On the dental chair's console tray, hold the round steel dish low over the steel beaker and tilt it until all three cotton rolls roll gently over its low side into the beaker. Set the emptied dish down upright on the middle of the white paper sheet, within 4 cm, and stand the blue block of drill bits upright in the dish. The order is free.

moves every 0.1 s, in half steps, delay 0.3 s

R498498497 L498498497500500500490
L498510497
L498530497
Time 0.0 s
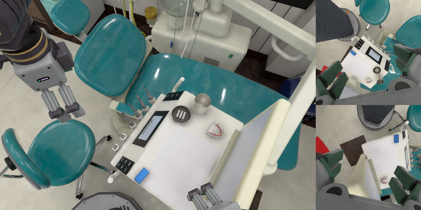C565 R532623236500600499462501592112e538580137 L453597303500600500462500593112e353556301

L500558496
L500582496501502502500
L499598494e505508509
L499602494e507504508
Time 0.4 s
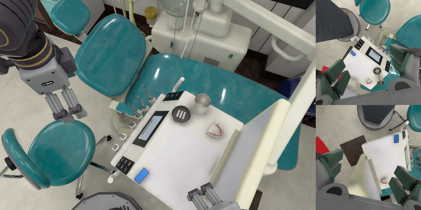C565 R532623236500600499462501592112e538580137 L453602303500600500462500593102e352557301

R500496496 L501602497500502500500e514506515
L503600498499502503500e525508527
L510600501499502503500e538514536
L521600504501502502500e549524547
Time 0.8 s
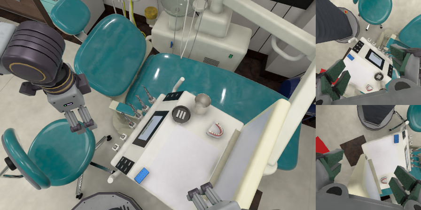C565 R532623236499600499462501592112e538580137 L453624302499600500463500593102e352559303

L533596508501504502500
L542588515499504503500
L542572515499504503500
L538548512501504502500
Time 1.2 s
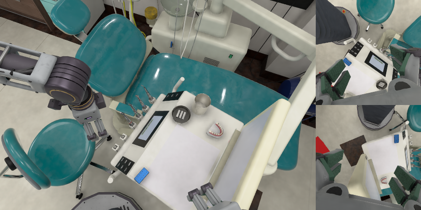C565 R532623236500600499462501592112e538580137 L457646303496600499465500594102e360562310

L534530510501504502500
L531526509
L528524509501502502500
L524518509501502502500
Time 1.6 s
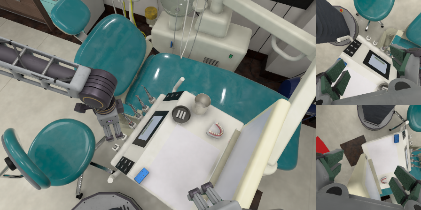C565 R532623236500600499462501592112e538580137 L465660307493600498468500595102e371576322

L519514508
L516510507501502502500
L517508506
L518508503499502503500
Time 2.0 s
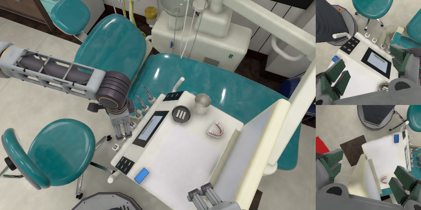C565 R532623236500600499462501592112e538580136 L472666309492600498470500595102e377598327

L519508505
L521508504
L522510505501502502500
L538514512499504503500
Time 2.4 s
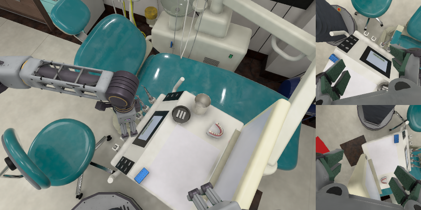C565 R532623236500600499462501592112e538580136 L476668311490600497471500596102e381615327

L557516522499506503500
L574518526500506504500
L586518530500506507500
L592518533500506507500
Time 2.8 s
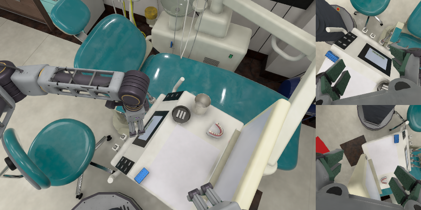C565 R532623236500600499462501592112e538580136 L483671314489599497473500596102e388626326

L595516534499508505500
L592516533500508504500
L590514533500506504500
L584514531500506504500e603484473
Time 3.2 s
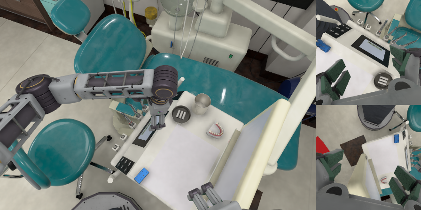C565 R532623236500600499462501592112e538580137 L502676321483598496477500597102e410638322

L579512530502506503500e594466478
L568510527501504502500e583462478
L550506521500504500500
L532504514
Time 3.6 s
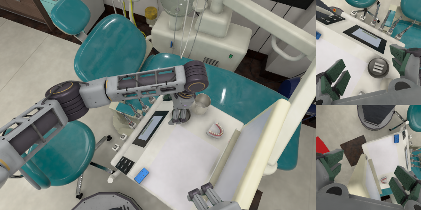C565 R532623236500600499462501592112e538580136 L521680329477597495482501598102e432638317

L513500506
L501498502503500498500
L496496498
hold
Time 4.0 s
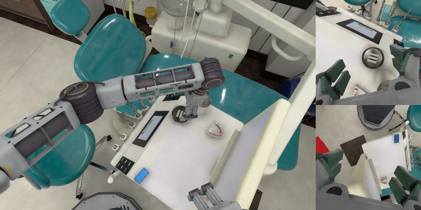C565 R532623236500600499462501592112e538580136 L531682333476597495484501599102e446632313

L499500498500500500500
L500516500
L502538499
L501564502
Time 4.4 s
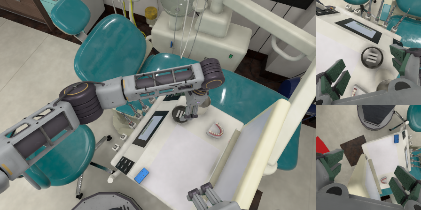C565 R532623236500600499462501592112e538580136 L531682333476597496485500599102e446632313

L502578503
L499574503
L499560498
L498544497
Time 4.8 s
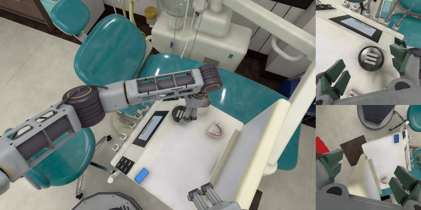C565 R532623236499600499462501592112e538580136 L532693334476597496485500599102e447634311

L498528497
L498512497
L498500497
hold
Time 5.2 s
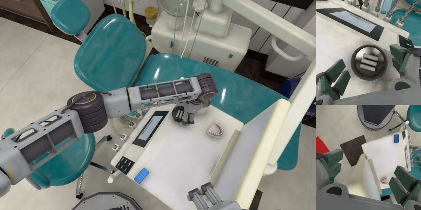C565 R532623236500600499462501592112e538580136 L532706334476597496485500599102e449638308

hold
hold
hold
L497494495
L496492493
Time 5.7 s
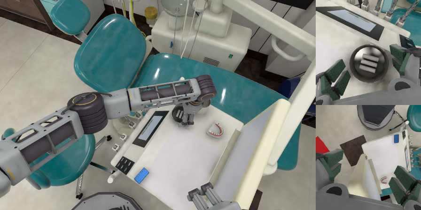C565 R532623236500600499462501592112e538580136 L532707334476597496485500599102e449639307

L497492495
hold
hold
L498496497500500500470
hold
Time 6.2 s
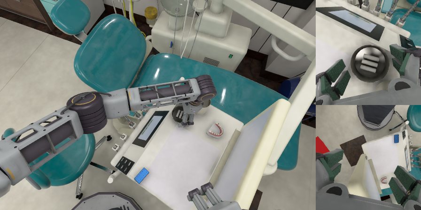C565 R532623236499600499462501592112e538580136 L532706334476597496485500599102e449639307

hold
hold
hold
hold
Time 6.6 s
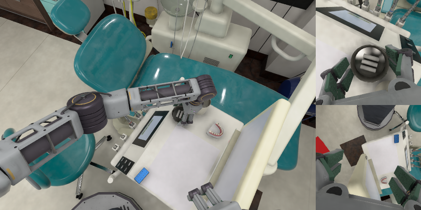C565 R532623236499600499462501592112e538580136 L532706334476597496485500599086e449639307

L498474497501498497500
L498448497500496493500
L498418497500490484500
L499404498500484477500e456484536
L508404502499480471500
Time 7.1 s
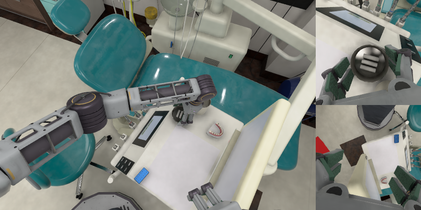C565 R532623236499600499462501592112e538580137 L532705334477597496484500599085e448639308

L522416505499478468500
L548440513499478468500
L569464522500478469500
L586482527500478469500
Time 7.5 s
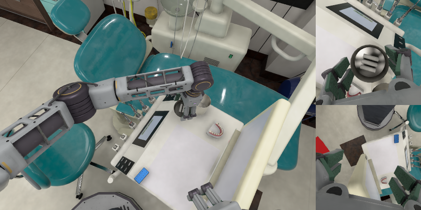C565 R532623236499600499462501592112e538580136 L533687334493600495474503597085e438636315

L593492530502478468500
L587496529502480468500
L574494526504482472500
L554494519504486479500
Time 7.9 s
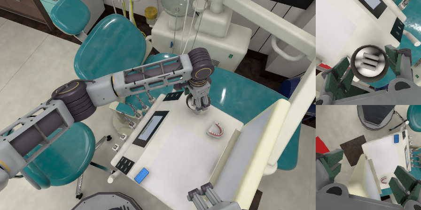C565 R532623236499600499462501592112e537580136 L546679339516599495460511591085e440635315

L537494511502490485500
L518496503
hold
L498496497
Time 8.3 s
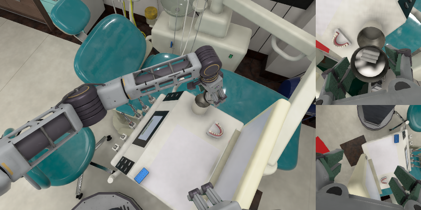C565 R532623236500600499462501592112e538580137 L563679345534594499451518585085e448634311

hold
L498496497501500497500
L495498496502500492500
L493498497504500484500
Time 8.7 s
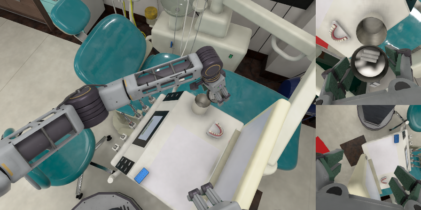C565 R532623236500600499462501592112e537580136 L565678346538593501450520585085e449634310

L491498496506500475500
L490498495508500467500
L487498494508500463500e428536513
L487496494508500463500e429532510
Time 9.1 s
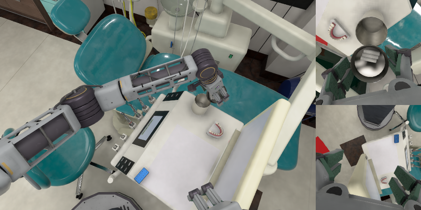C565 R532623236499600499462501592112e538580136 L565679346545589503452522585085e445637311

L488494496508500463500e437530503
L489498493510500462500e440532497
L488496496510500462500
L487498494508500463500
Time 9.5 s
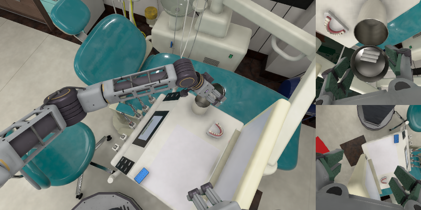C565 R532623236499600499462501592112e538580136 L562679345567574508459528587085e428645314

L487500494509500464500
L488500496508500467500
L488498496508500470500
L490498495507500473500
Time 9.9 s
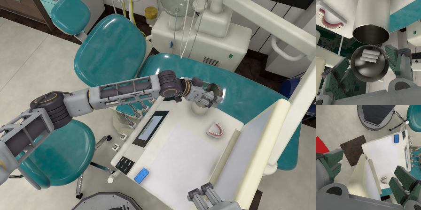C565 R532623236499600499462501592112e538580136 L560679345584552512467533589085e415651314

L490498495507500473500
L490496495507500473500
L490498495508500474500
L490498495508500474500
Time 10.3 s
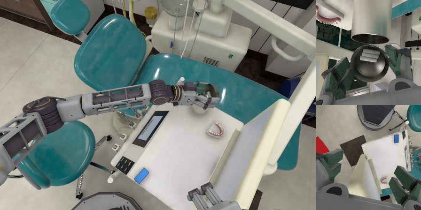C565 R532623236499600499462501592112e538580136 L558679344594532514474534590085e407656311

L490496495505500474500
L489494497505498474500e505476520
L488494496508498474500e510490508
L490496492508500474500e514498501
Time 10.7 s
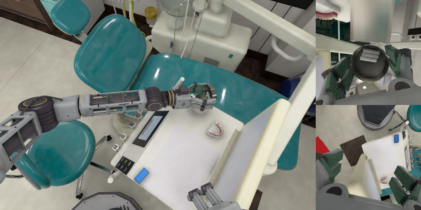C565 R532623236499600499462501592112e538580136 L556679344598512516481534592085e403655312

L490494495506500475500e518504499
L491494493506500475500e519510493
L492494495505500481500e520512490
L495496496503500486500
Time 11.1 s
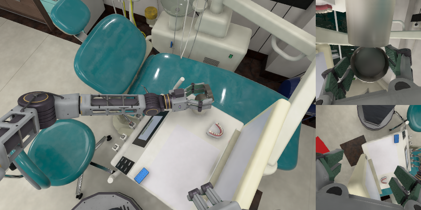C565 R532623236500600499462501592112e538580136 L554679343598493516487533594085e403651314

L497496495502500492500
hold
hold
hold
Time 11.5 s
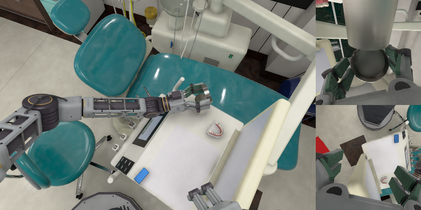C565 R532623236500600499462501592112e538580136 L553679343597480515491531595085e405653313

L499494498498500508500
L503492498496500516500
L504490495494500525500
L504490491492500530500
L502488487493500527500
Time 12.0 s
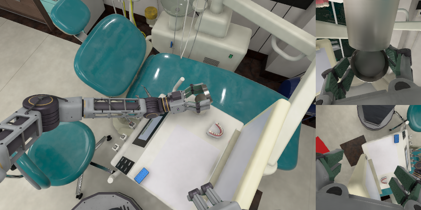C565 R532623236499600499462501592112e538580136 L553679343597481516491531594085e405653313

L499490482496502521500
L499492479496502516500
L500490481495502515500e506556452
L497492479494500517500e512568434
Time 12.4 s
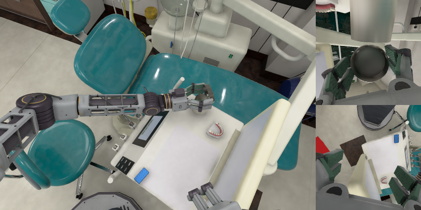C565 R532623236499600499462501592112e538580136 L554678343599501516484534593085e401653313

L492492475495500522500e514556442
L488490472494498525500e515536458
L485490463492498530500
L481490453492498533500
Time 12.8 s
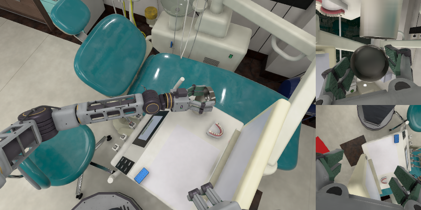C565 R532623236499600499462501592112e538580136 L554677339598515515481535592085e400664304

L480494447491500536500
L480498444489500537500
L479502442489500537500
L479508442490500538500
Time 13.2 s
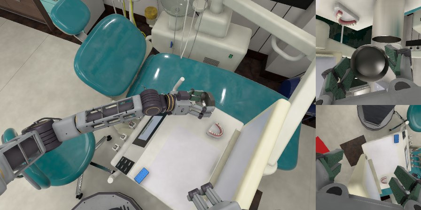C565 R532623236499600499462501592112e538580137 L551676332592536515472535589085e402670296

L478512443492500537500
L478516443491500536500
L478522441489500537500
L478524441489500537500
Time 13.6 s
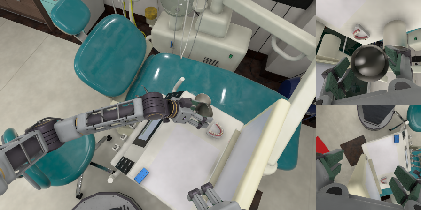C565 R532623236499600499462501592112e538580137 L546677321579560512462533587085e405669297

L479524442489500537500
L479524442490502538500
L478524443490502538500
L477524442489500537500
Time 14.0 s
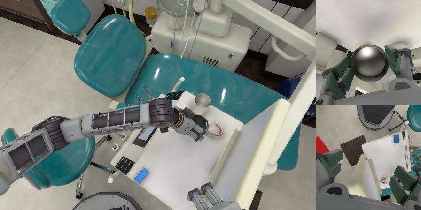C565 R532623236500600499462501592112e538580137 L542682310560579508453528584085e412668298

L478524441489500537500
L478524443489500537500
L478524443489500537500
L478524443489500537500
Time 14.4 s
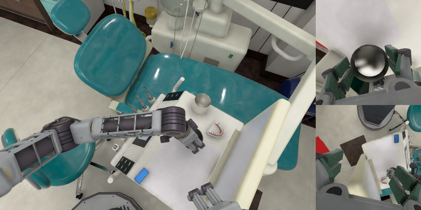C565 R532623236500600499462501592112e538580137 L537688298537593501446520582085e421667297

L478522443489500537500e551488488
L478522443489500537500e549476503
L480528456492500533500e543472509
L484536470491498528500e536476506
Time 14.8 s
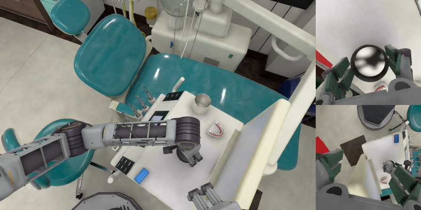C565 R532623236500600499462501592112e537580137 L533694287511599494441511580085e430667293

L491538485493498520500e527478507
L496534493497500511500e518480510
L497520499e511486510
L497506499
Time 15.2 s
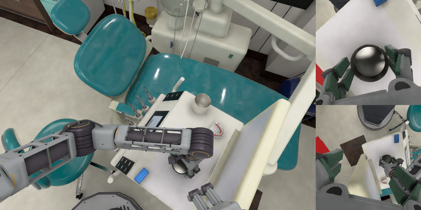C565 R532623236500600499462501592112e537580137 L529701278486598487439502580085e438662294

hold
hold
hold
hold
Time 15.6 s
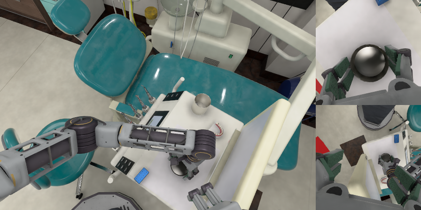C565 R532623236500600499462501592112e538580137 L529706277481597485439500580085e440660296

L499500498
L497504499
hold
hold
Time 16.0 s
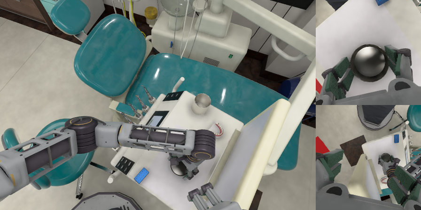C565 R532623236499600499462501592112e537580137 L529706277481597485439500580085e440660296

hold
L499502498498500501515
hold
hold
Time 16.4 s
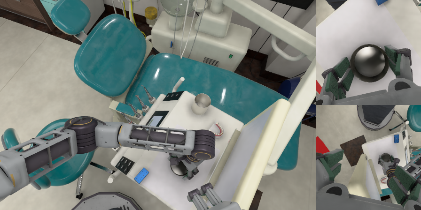C565 R532623236500600499462501592112e537580137 L529707277481597486439500580084e440660296

hold
hold
hold
hold
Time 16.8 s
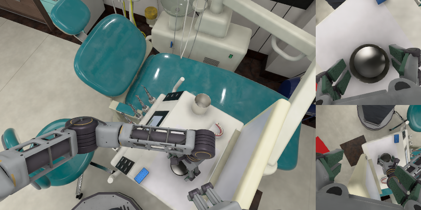C565 R532623236499600499462501592112e537580137 L529707277481597485439500580100e440660296

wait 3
L498494497
L498492497
hold
hold
L499494498
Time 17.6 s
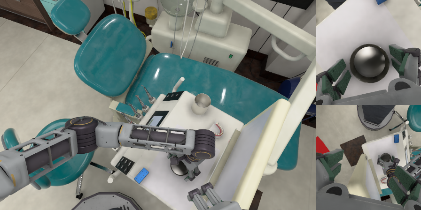C565 R532623236499600499462501592112e537580137 L529707277481597485439500580100e440660296

L496480498e506486510
L489462497501498502500e504474526
L467448496498494504500e490466541
L444442492493492509500e474464550
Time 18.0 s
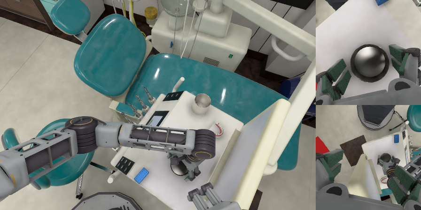C565 R532623236499600499462501592112e538580137 L529706277481597485439500580100e440660296

L425452487488488512500e461460556
L412464485486486515500e451454558
L407470486484486516500e446446558
L411472484484486516500e447442555
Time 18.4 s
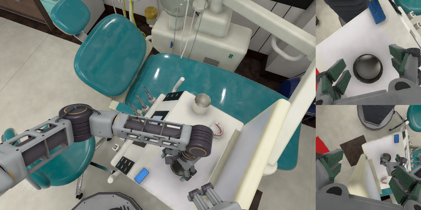C565 R532623236499600499462501592112e538580137 L521696276478596482436500577100e436653305

L421478485486488515500e453452542
L434478488489490513500e460470526
L450482490490492511500
L467488492492494507500
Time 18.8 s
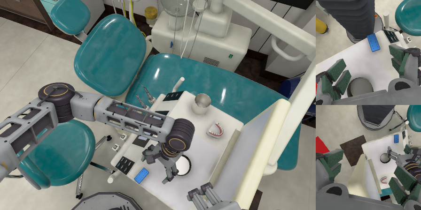C565 R532623236499600499462501592112e538580137 L502691273471591470429500570100e423642317

L483494494
hold
hold
hold
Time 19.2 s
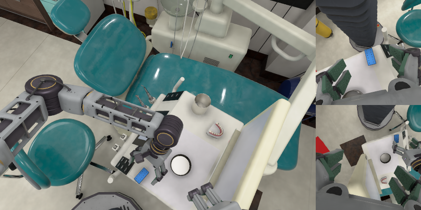C565 R532623236499600499462501592112e538580137 L493688271467587463425500566100e415638322

L495518491500502500464
L489540486498502501500
L484556481
L483560480
L485550483
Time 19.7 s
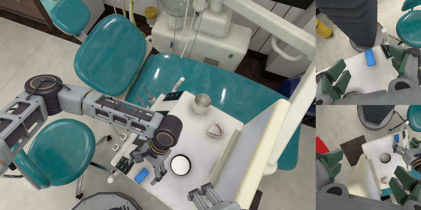C565 R532623236499600499462501592112e538580137 L492689271467587463425500566100e415638322

L490534487
L495514491
L497502495
hold
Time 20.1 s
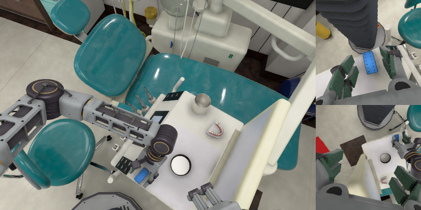C565 R532623236500600499462501592112e538580137 L489702268466586462426500567064e413642320

hold
L499496498500500500460
L499496498500500500460
L501496497502500499460
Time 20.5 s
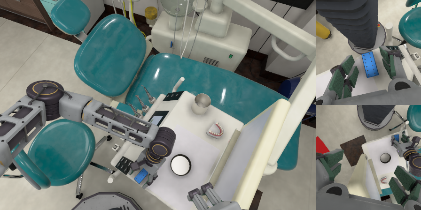C565 R532623236499600499462501592112e538580137 L489704267466586462426500567064e413643319

L501496497502500499475
L498498497
hold
hold
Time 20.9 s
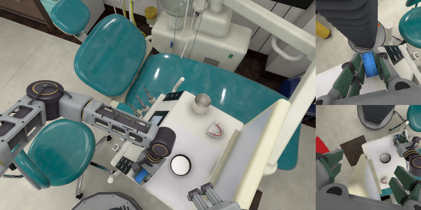C565 R532623236499600499462501592112e538580137 L489704267466587463426500567030e413643319

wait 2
L502480499
L512462500498500501500
L540458509
L567466514
L586478518
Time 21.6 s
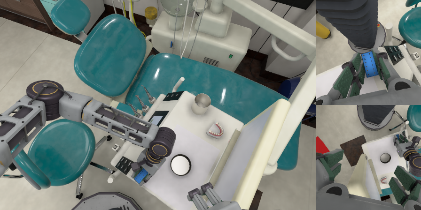C565 R532623236499600499462501592112e538580137 L489703267466586463426500567029e413642320

L594488521502500499500
L594494521
L590494518
L579494515
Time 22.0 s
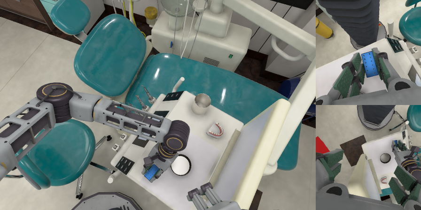C565 R532623236500600499462501592112e537580137 L502696270466586462426500567029e424643317

L567494514
L548494511
L532496507e536486486
L515498502
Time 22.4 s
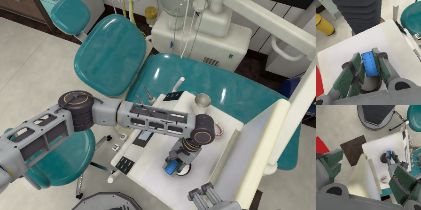C565 R532623236500600499462501592112e538580137 L521696275465586462426500567029e441643310

hold
hold
hold
L498508497502498499500
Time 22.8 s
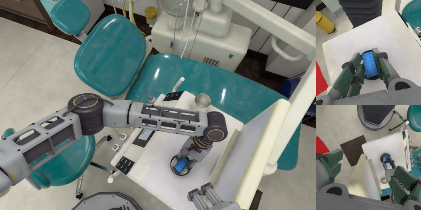C565 R532623236500600499462501592112e537580137 L529696277466586462426500567029e448641307

L497522499
L497526499501500497500
L498524497
L498518497
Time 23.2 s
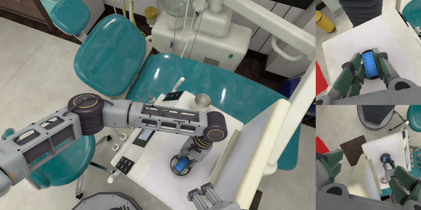C565 R532623236500600499462501592112e537580137 L529696277466586463425500566029e448641307

L498512497
L499504498
hold
hold
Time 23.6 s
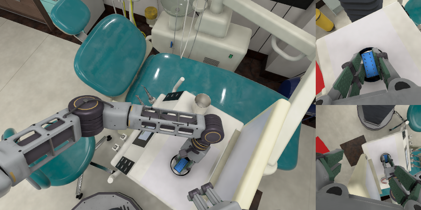C565 R532623236499600499462501592112e537580137 L529702277467587463425500566029e447643306

hold
L498498497500500500513
hold
hold
hold
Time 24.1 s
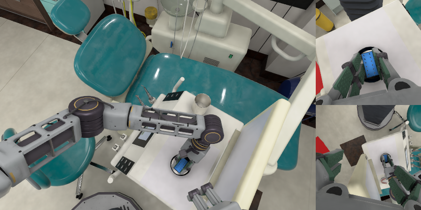C565 R532623236500600499462501592112e537580137 L529703277467587463425500566029e447643306

hold
hold
L497478499
L497456499502500499500
L498430501
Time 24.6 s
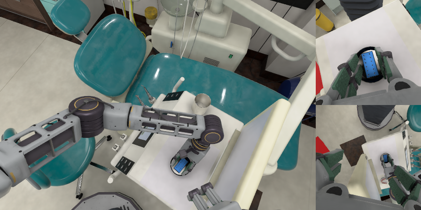C565 R532623236499600499462501592112e537580137 L529703277467587462425500566043e447643306

L496416500e507452524
L492406502e506432534
L489406504e502432531
L489416504e502446522
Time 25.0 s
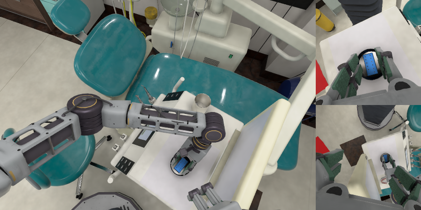C565 R532623236499600499462501592112e537580137 L529696278468587463425500566042e447641308

L490430503e503452517
L491450501e504462511
L495464499e506472506
L496480498
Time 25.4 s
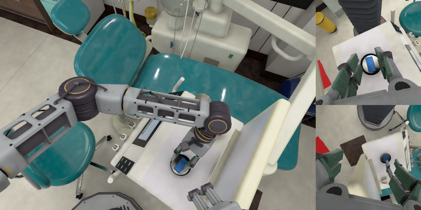C565 R532623236499600499462501592112e538580137 L527677279468587463425500566042e446628315

hold
hold
hold
hold
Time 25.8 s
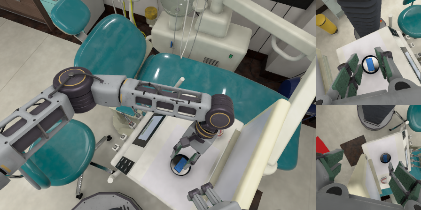C565 R532623236499600499462501592112e538580137 L526669279468587463425500566042e445622318

hold
hold
hold
hold
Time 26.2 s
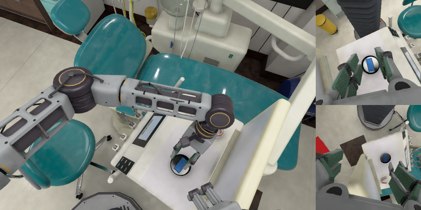C565 R532623236499600499462501592112e537580137 L526669279467587463425500566042e445622318

hold
hold
hold
hold
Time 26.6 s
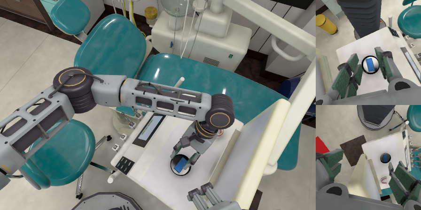C565 R532623236500600499462501592112e537580137 L526669279467587463425500566042e445622318

done
